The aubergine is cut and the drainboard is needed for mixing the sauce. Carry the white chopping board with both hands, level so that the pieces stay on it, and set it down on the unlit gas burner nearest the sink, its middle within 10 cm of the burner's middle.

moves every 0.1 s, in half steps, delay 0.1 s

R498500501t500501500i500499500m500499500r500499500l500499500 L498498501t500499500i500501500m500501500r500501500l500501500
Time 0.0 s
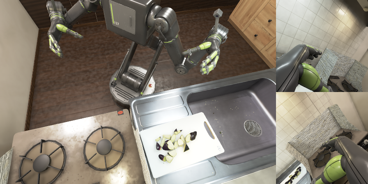C561 R426607364580526447446496416096t515488623i521606624m504606625r487607622l472604602e374653456 L557602340411523461470534589096t515512623i521394624m504394625r487393622l472396602e576673391

R505502496499498503500t500512501i500488501m500488500r500488500l500491505 L500498500t500496501i500505501m500505500r500505500l500503502
R517506493495496504500t500511501i500487501l500492504 Li500506501
R529512487492496507500t500514501i500487501m500488500r500489500 L500500500t500494501i500505501m500505500r500505500
R541518483489494512500t500513500i500488500m500488500r500488500l501490504 L500500500t500494501m500501500r500504500l500503502
R552522477486490517500t500513500i500489500m500488500r500488500l500487502 Lt500487502i500506501m500502500
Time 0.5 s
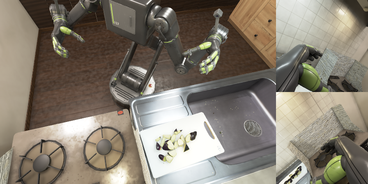C561 R432610361581528448449488415071t515504625i521589626m504591625r488592622l473592608e377656453 L557602340411523461470534589090t515505624i521401626m504399625r488400622l472399604e576673391

R565528473483488520500t500512500i500490500m500488500r500488500l500487501 Lt500495501i500503500
R574532468479486521500t500505500m500492500l500493500 Lt500503499i500499499m500502500
R579536465478486524500t500509499i500496499m500498499r500494500l500498499 Lt500506499i500497499
R579536465478486524500t500502500i500495500m500495500r500495500l500498500
R580536467480486523500t500503500
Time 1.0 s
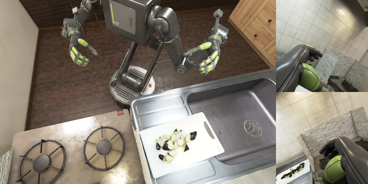C561 R452620352580536452465464414046t515518624i521577625m504579625r488578622l473579609e386663442 L557602340411523460470534589088t515504625i521402625m504401625r488401622l472401605e576673391

R580536468480486523500t501508499i500495500m500497500l500498500
R580536467478486524500t502523496i500488498m500494499
R578536467478484524500t500506499i500497499m500497499
R578536467478484524500t499493501i500504500m500500501
R576536468478486524500m500502501
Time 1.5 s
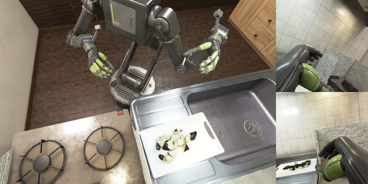C561 R474630343577545455488442420030t516527623i521571625m504573625r488576622l473577609e395665431 L557602340411523460470534589088t515505625i521402625m504401625r488401622l472401605e576673391

R576536468478486524500
R575538470478486524500m500501500
R571540471480486523500
R569540472480486523500
R565542473478486524500
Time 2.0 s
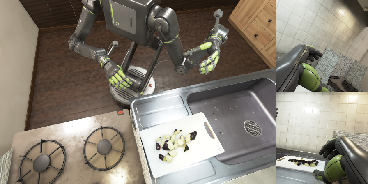C561 R494641334572553456513427433041t515519624i521575625m504575626r488576622l473577609e403662419 L557602340411523460470534589088t515505625i521402625m504401625r488401622l472401605e576673391

R561544474478486524500
R556546478478486524500
R548548481480486523500e527478464
R543548484479486521500
R538544486481488519500
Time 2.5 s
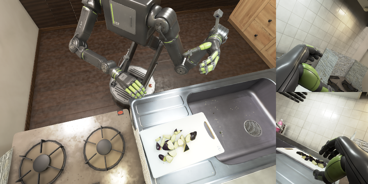C561 R509655328566559454537421451042t515519624i521575625m504575626r488576622l473577609e409655409 L557602340411523460470534589088t515505625i521402625m504401625r488401622l472401605e576673391

R530536488485490517500
R522526491490492514500
R515518495492494509500
R508510498495496506500
hold
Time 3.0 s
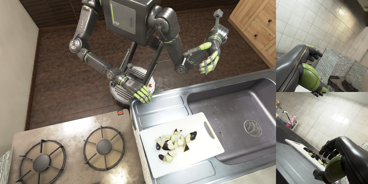C561 R515662325562562452549422462042t515519624i521575625m504575626r488576622l473577609e413651403 L557602340411523461470534589088t515505625i521402625m504401625r488401622l472401605e576673391

hold
R499500503
hold
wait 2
R498496501 L497496503
hold
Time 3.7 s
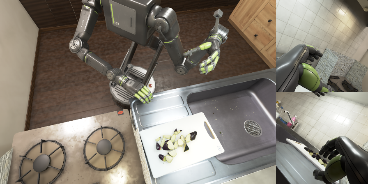C561 R515662325562562452549422462042t515519624i521575625m504575626r488576622l473577609e413650403 L557602340411523461470534589088t515505625i521402625m504401625r488401622l472401605e576673391

hold
R499498503
hold
L498498501
L501498496
L507498481501500497500
L513500460503498495500
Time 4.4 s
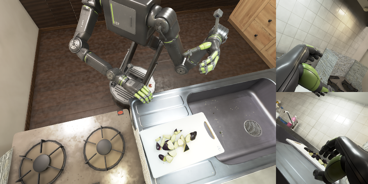C561 R515662325562562452549422462042t515519624i521575625m504575626r488576622l473577609e412650403 L557602339411524461470534589088t515505625i521402625m504401625r488401622l472401605e576672390

R498498501 L517506440504496492500e512486477
L521512420507494487500e512482471
L522520403509494482500e517476467
L521532387514492477500e521470466
L520548376518490469500e520466464
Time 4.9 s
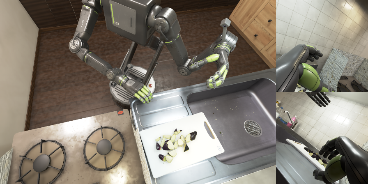C561 R515662325562562452549422462042t515519624i521575625m504575626r488576622l473577609e412650403 L563607318416536460471532590088t515505625i521402625m504401625r488401622l472401605e581667383

L520564370519488460500e522462464
L522580371523488453500e523460466
L527592380525486446500e521458466
L538600394525488440500e520458469
L548602412526490435500e518458471
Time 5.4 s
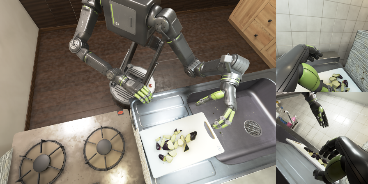C561 R515662325562562452549422462042t515519624i521575625m504575626r488576622l473577609e412650403 L570629285443574465474524594088t515505625i521402625m504401625r488401622l472401605e586655373

L558598431527490433500e518458476
L566586450526492435500e514462479
L571572467523494440500e512468484
L569556480521494447500e511472488
L560540490516496457500e508478491
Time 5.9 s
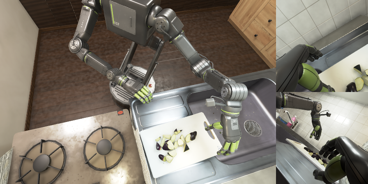C561 R515662325562562452549422462042t515519624i521575625m504575626r488576622l473577609e412650403 L589654271495599485480514597088t515505625i521402625m504401625r488401622l472401605e590645368

L543524497511498469500e505484494
L525512500506500479500e503490497
L511504503503500491500
L503500503
hold
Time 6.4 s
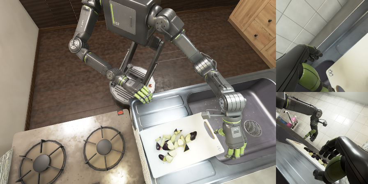C561 R515662325562562452549422462042t515519624i521575625m504575626r488576622l473577609e412650403 L598660270515599493481510598088t515505625i521402625m504401625r488401622l472401605e591643367

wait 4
L499496504
hold
hold
L499496503
hold
L499500503t500504500i500498501m500496500r500496500l500497498
L499508504
L501518504i500497500
L504526505l501500500
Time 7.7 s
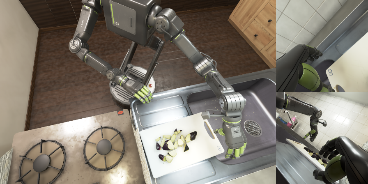C561 R515662325562562452549422462042t515519624i521575625m504575626r488576622l473577609e412650403 L598661270515599493481510598095t515508624i521399626m504398625r487398622l472398604e591644368

L504532505t500501500l501502501
L502534506
L502532506l500501501
L501530504
L501528504l500499500
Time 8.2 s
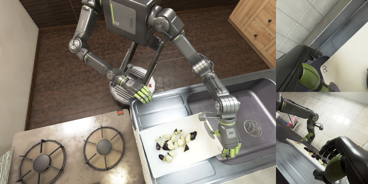C561 R515662325562562452549422462042t515519624i521575625m504575626r488576622l473577609e412650403 L599670271515599493481510598096t515509624i521398626m504397625r487397622l472399604e590649370

L501522504l500499499
L501512504
L499504503
hold
hold
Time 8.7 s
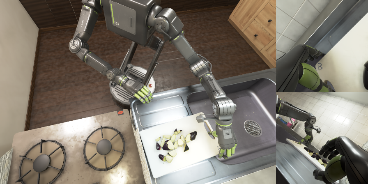C561 R515662325562562452549422462042t515519624i521575625m504575626r488576622l473577609e412650403 L599675271515599493481510598096t515509624i521398626m504397625r487397622l473402605e589650371

hold
L501506504t500489500i500508500m500511500r500511500l500510504
L503516503t500487500i500510500m500512500r500512500l500512504
L506520505t500488500i500510499m500512500r500512500l499512503
L504518505t500489500i500496500m500499500r500512500l499508500
L502510506t500492500i500496500m500501500r500507500l499502499
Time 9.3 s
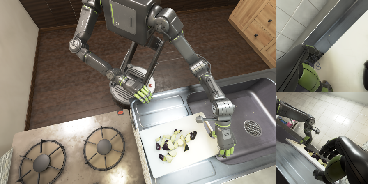C561 R515662325562562452549422462042t515519624i521575625m504575626r488576622l473577609e412650403 L600678271515599493481510598075t515496624i521406625m504408625r488410622l473417611e589652372

Lt501486500i500508501m500503500r500501500l500492498
L500498500t501474498i500520501m500509500r500503500
L501498497t502464494i499523500m500511499r501505500
L501498496i499519500r501506500
L501498496t503463493i499520500m500511499l500502500
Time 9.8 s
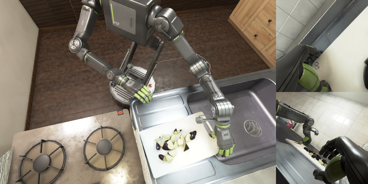C561 R515662325562562452549422462042t515519624i521575625m504575626r488576622l473577609e412650403 L601679271515599493481510598069t515492624i521407626m504409625r487412622l473410609e588652372

L503496495r500506500
L503496495
Lt503464493
hold
hold
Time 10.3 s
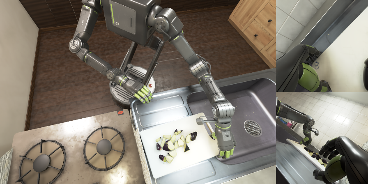C561 R515662325562562452549422462042t515519624i521575625m504575626r488576622l473577609e412650403 L601679270515599493482510598068t514491624i521407626m504409625r487412622l474415610e588651371

L500496508
R499498503 L502496514500500500500
R499500503 L504496526
R499502504 L505496536500500500500
R499504504 L506496546500502500500
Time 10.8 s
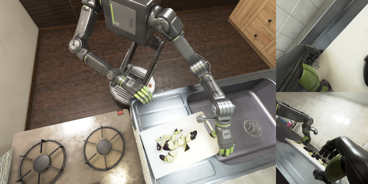C561 R515662325562562452549422462042t515519624i521575625m504575626r488576622l473577609e412651403 L602679274515599493482510598068t518490624i520406625m504409625r487413622l474415610e590653375

R499504504 L508496552
R499506504 L509496556t497466493i500522500
R499506503 L510496560500504500500
R499506503 L511496562t493466493i501523500
R499506504 L511496562500506500500t492466493i502523500
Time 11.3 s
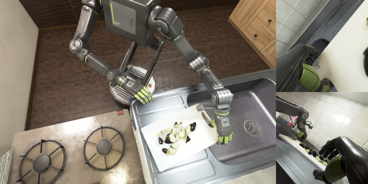C561 R515664325562562452549422462042t515519624i521575625m504575626r488576622l473577609e413652404 L605679288515599493483510598067t521490624i519406625m503409625r487414622l474415610e591658387

R499506504 L508496558498506501500
R497506503 L508498552498506501500t491466493m502511499r502505500
R499506503 L508500546499506503500
R499506503500502500500 L506504540499506504500
R499506504 L505510530498504507500t492466493i501522500
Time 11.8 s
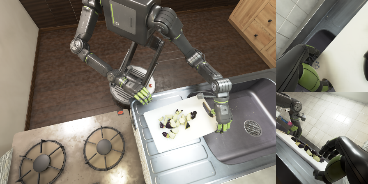C561 R514667326562562452549422462042t515519624i521575625m504575626r488576622l473577609e413653405 L607680301513599491485511598067t517490624i521406625m504409625r487413622l473415610e591662399

R499504503 L504516520497504511500
R501504502 L502522512498504513500
R501504502 L500522506500502513500
L499522504501502510500
R498500501 L499520504500502508500
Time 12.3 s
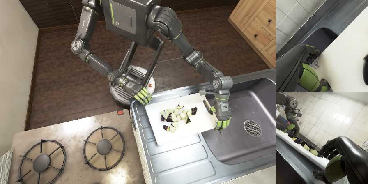C561 R514668326562562452549422462042t515519624i521575625m504575626r488576622l473577609e414654405 L608682303504599488484513598067t514489624i521406625m504408625r487412622l473415610e589664401

L499516504
Lt497468494
L499512503
hold
R500500500
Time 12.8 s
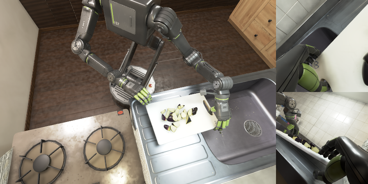C561 R514668326562562452549422462042t515519624i521575625m504575626r488576622l473577609e414654405 L608683303503599487484513598067t514489624i521406625m505408625r488412622l473415610e589665402

R500504500
R501506502 Lt498468494m500512499
R498508501
R498508501
R498510501
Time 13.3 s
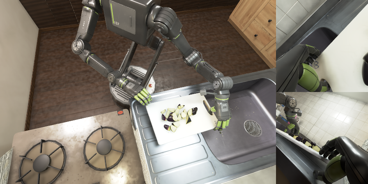C561 R514670326562562452549422462041t515520624i521575625m504576626r488576622l473577609e414655406 L608683303503599487484513598067t514489624i521406625m504408625r488412622l473414610e589665402

R500512500
R500496500t500497501 L500500500500500500500
Rt500494501 L500500500t499468494
Rt500494501
hold
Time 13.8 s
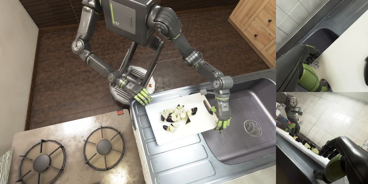C561 R514670326562562452549422462041t515520624i521575625m504576626r488576622l473577609e414655406 L608682303503599486483514598066t514489624i522407625m504409625r488412622l473414610e589665402

hold
Lt501467494
R503500497
R512500490t500496500
R523498480
R530498474t500496500
R533500473t500496500
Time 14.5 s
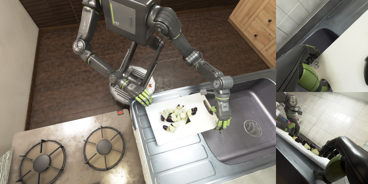C561 R518669323562562452549422462042t515519624i521575625m504576626r488576622l473577609e419653403 L608682303503599486484514598066t514489624i522407625m504409625r488412622l473414610e589665401

R531500473
R526500477
R520500483 Lt502467494i499522500r500506500
R512500490
hold
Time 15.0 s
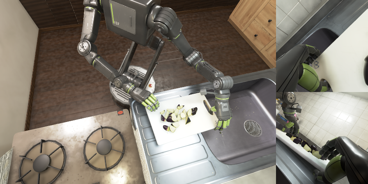C561 R525669317562562452549422462042t516518624i521575625m504576626r488576622l473577609e427650399 L608682303503599487484514598066t514489624i522407625m504409625r487412622l473413610e589665402

hold
R500500500t499497501 L498506501
hold
Rt499498501i500489501m500488500r500488500l500488500
Rt499499500i500489500
Ri500488500m500487500r500487500l500488500
Rt500502499i500497499m500500499r500495500l500495500
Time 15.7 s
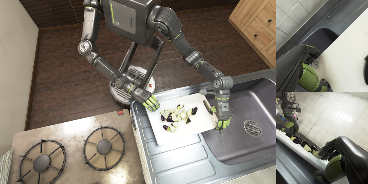C561 R525669317561562452549422462032t515519624i521566626m504565626r488566622l472567609e427650399 L608682303503599487484514598066t515489624i522407625m504409625r487412622l473413610e589665402

Rt500508499i500499499m500502499l500498500
Rt501515497i500496498m500501498 Lt503467494i499522500
R500498500499498498500t501519496i500493498m500497499
Rm500497499
Rt501513497i499493498m500495499r500496499l500497500
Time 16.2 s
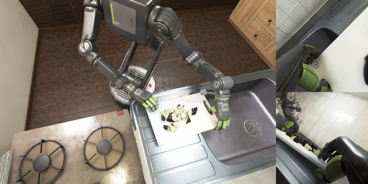C561 R525670317562562452549422462018t516529622i521560624m504564624r487563622l472564609e427650398 L608682303503599487484514598066t515489624i521407625m504409625r487413622l473413610e589665402

Rm500495499r500495498
Rt501513497m500494499l500497500 L496500501
Ri500493499l500498500 L496498501502500499500
Ri500494499r501497499 L496492501501500497500
Rt501515496r501498500 L496486501501500496500
L496480499500500494500
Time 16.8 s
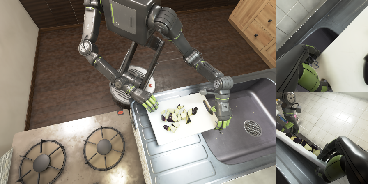C561 R525670317562561452549421463017t515528623i521558624m504562625r488560621l472560609e427650399 L608682303504599488484513598067t515489624i521407625m504409625r487413622l473413610e589664402

L494472500500502492500
L494466502497502490500
Rr500498499 L494464502497502490500
R501490504 L494464500497502490500
R503486503 L496462499497502490500
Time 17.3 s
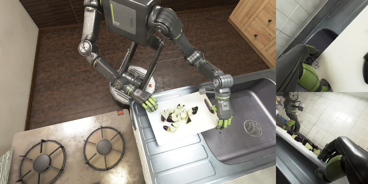C561 R525670316563561452548421462018t516527623i520559624m504561625r488559621l472560609e427650399 L608677304512599489485512598066t515489624i521407625m504409625r487413622l473413610e591662401

R503480503 L496462499
R503474503 L496458499494502495500
R503470503 L494458500495502497500
R503468503 L494462502
R503472503m500498499 L494466500
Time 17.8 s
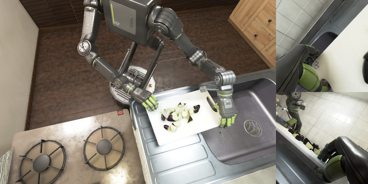C561 R525666316563561451548421463019t516526624i520559624m504561624r488558620l472560609e426649398 L608670304516598490486512598066t516489624i521407625m504409625r487413622l473413610e594659399

R503478503 L496472499
R503484503 L496478499
hold
hold
hold
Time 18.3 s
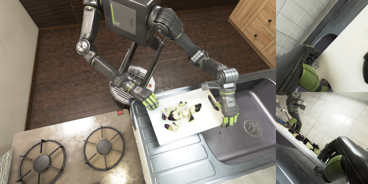C561 R525663316563561452548421463019t516526624i520559624m504561624r488558620l472560609e425648398 L608666304515598490486512598066t516489624i521407625m504409625r487413622l473413610e594658398

R500488513 L492484507
R496482522 L488478514
R490476535501502504500 L480474523496504499500
R485476547 L474472531496508499500
R475476560501502504500 L463474537496510499500
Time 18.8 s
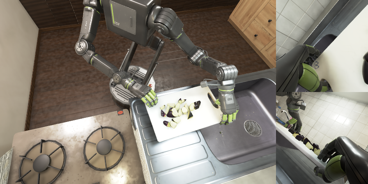C561 R522660322562561451548421462019t516526624i520559624m504561624r488558620l472560609e420652401 L606664308515598490488512599066t516489624i521407625m504409625r487413622l473413610e594659400

R465476570501504504500e462542546 L451474538496512499500
R453476576501504504500e459546555 L437476539496512501500
R442478577501506502500e453538559 L425478536496514501500
R431482568501508502500t498518495e447524557 L413480529496514501500
R423484556503508501500e442514554 L405480519496514499500
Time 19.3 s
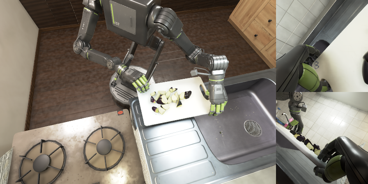C561 R508655340559561447546421460019t517526624i520559624m504561624r488558620l472560609e408664418 L590660317514598487498513599066t515489624i521407625m504409625r487413622l473413610e592662405

R418486538503508503500e442502548 L399482506496512501500
R414488527503510503500e441492546 L399484498496512501500
R415488516501510502500 L399484492496510501500
R413488511501512502500 L398484488498510501500
R414488506503512501500 L399486486496510501500
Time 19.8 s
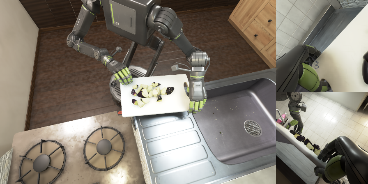C561 R485653347553561441541421455019t516526624i520559624m504561624r488558620l472560609e393664433 L564657316513598486506513599066t516489624i521407625m504409625r487413622l473413610e593660396

R413490504503512503500 L398486484496510501500
R415488504503512503500 L400486483496510501500
R416488505503514501500 L400484483496510501500t501467494r501505499
R416488507501516502500 L401484485496510501500
R417488509501518504500 L402484487496512501500
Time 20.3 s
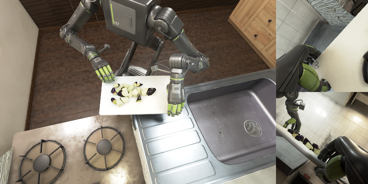C561 R462651347545561435535421450019t514526624i520559624m504561624r488558620l472560609e382659446 L538656311512598486514512598066t516489624i521407625m504409625r487413622l473413610e592651376

R418488511503518503500 L402484487496512501500
R418488511503518503500 L401484485495512504500
R419488509503518501500 L403484484495512504500
R417490509501518502500 L402484482496512501500
R417490503501518504500t503518495i500494498m500499500 L402484481496510501500t499467493r501506499
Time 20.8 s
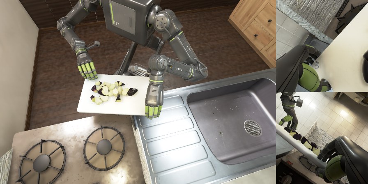C561 R440649349534561429526421445018t513527623i521559624m504561624r488558620l472560609e376655460 L513654307511598485523512597066t516489624i521407625m504409625r487413622l473413610e577648356

R415490497503518503500 L403482478494508502500
R412490488503516501500 L406484473495506504500
R413492475503514501500 L410486467
R417494457503510503500 L420490460
R424498444503508503500t505517495 L433494454494498502500
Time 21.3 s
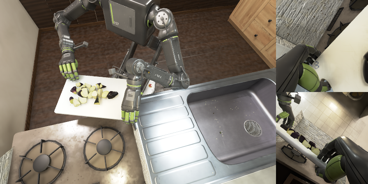C561 R417648344525561425520421442019t513527623i521559624m504561625r488558620l472560609e370647463 L489652299510598485526512596066t516489624i521407625m504409625r487413621l473413610e553650345

R435502432505506503500 L448498447494494502500
R449506424 L461500443494494502500
R463506417 L477502440494492502500
R473510414 L488504437494492502500
R484512411 L500508435494492502500
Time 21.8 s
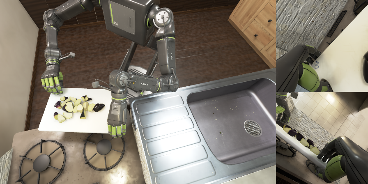C561 R404651322524562425519422441019t514527623i521560624m504562625r488558620l472560609e368636445 L479655284512598486518512598066t516489624i521407625m504409625r487413621l473413610e540648341

R495516409 L509512434494492502500
R503520411503500501500 L517516434494492502500
R508524413 L521518435494492502500
R512528419 L523524440494494502500t498467494r502506499
R512532431 L522528449492494502500
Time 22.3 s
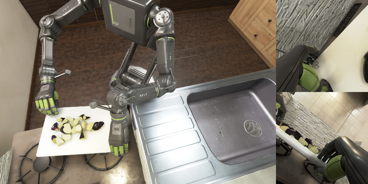C561 R404658298525562425520421441019t514527623i521560624m504562625r488558620l472560609e378632421 L483662266513598487510512599066t516489624i521407625m504409625r487413621l473413610e538646340

R510534446 L517528461492496502500
R507532462 L512526473494498502500
R506526479t505517495m500498499 L509520482
R503518491 L504514492
L501504497
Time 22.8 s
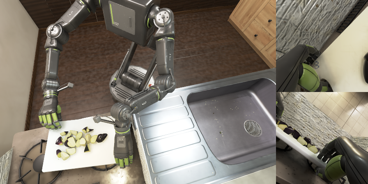C561 R406667288524562425520421441019t515527623i521560624m504561624r488558620l472560609e389634409 L487671259513598487506512599066t516489624i521407625m504409625r488413621l473413610e537647340

hold
hold
R499496504
hold
R501500504 L501496504
R503504503 L503500503
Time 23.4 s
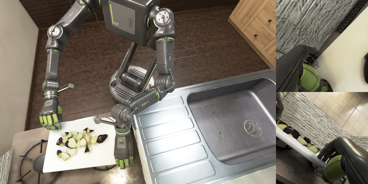C561 R406668287524562425520421441019t516527623i521560625m504561624r488558620l472560609e389634409 L487672259513598487506513599066t516489624i521407625m504409625r488413621l473413610e537647341

R504506501 L503504503
R504504501 L503502501
R503506503 L501502502
R501508504 L499504504
R501510504 L499506504
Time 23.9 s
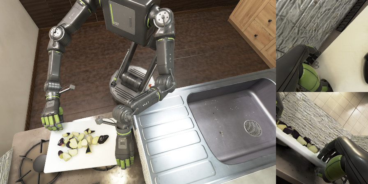C561 R407670287524561425520421442019t516527623i521560625m504562624r488558620l472560609e391636408 L487674258512598485506514599066t516489624i521407625m504409625r488413621l473413610e538649341

R501492504 L499488503500500500500
hold
L499488503
hold
hold
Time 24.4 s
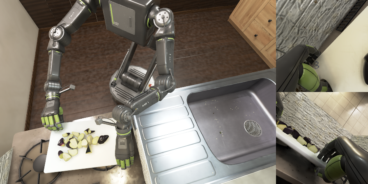C561 R407669287524562425520421441019t516527623i521560625m504562624r488558621l472560609e391636408 L487674258512598486505513599066t515490624i521407625m504409625r488413621l473413610e538648341

hold
L499494504497504499500
L499498504
L499502504
L499502504498502501500
L499502504
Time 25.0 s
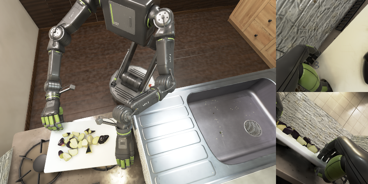C561 R407669287524562425520421441019t516527623i521560625m504562624r488559621l472560609e391636408 L488675258513598485506514599066t515489624i521407625m504409625r488413621l473413610e538649342

R499494504503502501500 L499492504500500500500
Ri499492497m501498500r500500501
L499494503
R501496504
Rr500498499
R501496504502500499500
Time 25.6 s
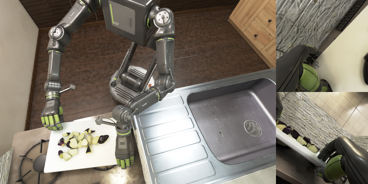C561 R407669287523562425520421441019t516527623i521560624m504562625r488559621l472560609e390636409 L487675258513598486505513599066t515489624i521407625m504409625r488413621l473413610e538649341

R501498504500498500500t502511498i500495499m500499500r500499500 L501498502497504499500t499480498i500513501m500507500r500504500l500499500
R501500504t500502500i500499500m500499500r500500501 Lt500497500i500502500m500501500r500501500
R501500502502500499500t500498500i500502500m500502500r500502500l500502500 L499498504500500500500t500502500i500498500m500498500r500498500l500498500
R501498502t500497500i500504500m500505500r500505500l500504500 L499500504t499503500i500496500m500496500r500496500l500497499
R501500504t500494499i500511500m500511500r500512500l500508500 Lt499510500i500493500m500492500r501492500l500493498
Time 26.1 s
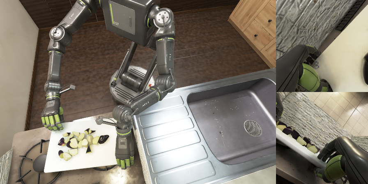C561 R407670287524561425520421442024t516524624i521561624m504564625r488560621l472561609e391636408 L487675258512598486505514599072t516492624i521404625m504407625r487411621l473412610e538649342

R499500504t499490500i500515501m500512501r500516500l500515500 L499500503500500500500t499515499i500491499m500491500r500490500l499492497
Rt499493501l501512500 Lt499515499i500495500m500497500r500493500l499493497
R499500503t499498501l500511500 L501498502t499511499i500501500m500502500r500497500
Rl500505500 Li500507501l500498499
Rm500501500 Lt499502500
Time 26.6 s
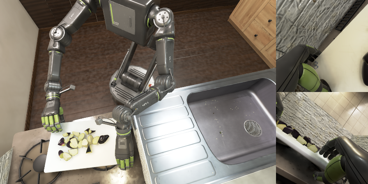C561 R407670287524562425520421442044t515517625i521576625m504575625r488576621l472578609e391636408 L487675258512598486505514599093t515510624i521401625m504403625r488402621l472403606e537649342

Li500501500l500499500
Lt500487502i500503501m500503500r500505500l500502501
R500498506 L501494504t500477503i500508502m500505500
R497496516 L499486504t500472502i499512502m500506500
R494494527 L496474508t500483501i499509501
R487494540 L494456508500500500500t500492500i500506500r500503500l500503501
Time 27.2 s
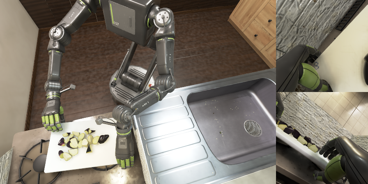C561 R407670290524562425520421441044t515517625i521576625m504576625r488576621l472578609e388636411 L487674259513598486505513599071t515493626i521405626m504408625r488407621l472405607e538649341

R485490551 L492442513t500499499i500504500m500501500
R482478556 L486432521t500502499i500502500m500499500
R483466558 L480430531t500503499i501500500
R484456555 L478432538t500501500i500501500m500501500r500502500l500502501
R485448553 L480438542t500507499i500497499m500496500r500494500l500495498
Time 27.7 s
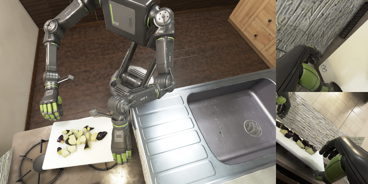C561 R402664304523562425520421441044t515517625i521576625m504576625r488576621l472578609e376636426 L483657265512598486505514599074t515496625i521406626m504408625r488410621l472408608e535644339

R486442548 L478442545t500507499r500493500l500494498
R485444547 L478444545
R487452540 L481452540m500498500
R491460530 L486460529
R496472522 L490472522
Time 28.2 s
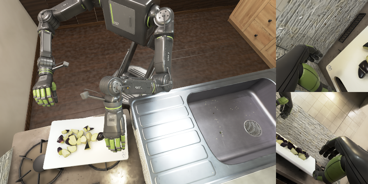C561 R398651315524562425520421442044t515517625i521576625m504576625r488576621l472578609e368630438 L478644275513598486505513599085t515503624i521403625m504403625r488403621l472402606e531641337

R498482513 L494482514
R500492506 L498492507
R501496504
hold
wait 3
L504498501
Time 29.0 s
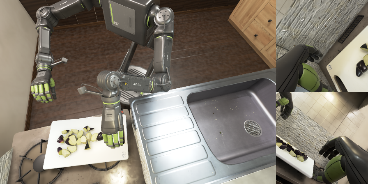C561 R398649316524562425520421442044t515517625i521576625m504576625r488576621l472578609e367628439 L477642277513598486505513599085t515503624i521403625m504403625r488403621l472402606e530640337

R503498501
hold
hold
hold
hold
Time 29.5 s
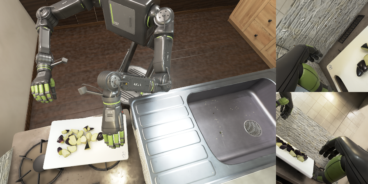C561 R398649316524562425520421441044t515517625i521576625m504576625r488576621l472578609e367628439 L478642277513598486505513599085t515503624i521403625m504403625r488403621l472402606e530640337

hold
hold
hold
hold
hold
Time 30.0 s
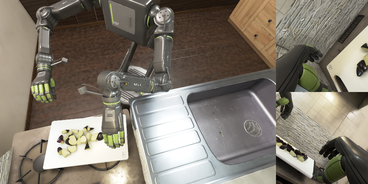C561 R398649316524562425520421441044t515517625i521576625m504576625r488576621l472578609e367628439 L478642277513598486505513599085t515503624i521403625m504403625r488403621l472402606e530640337

done
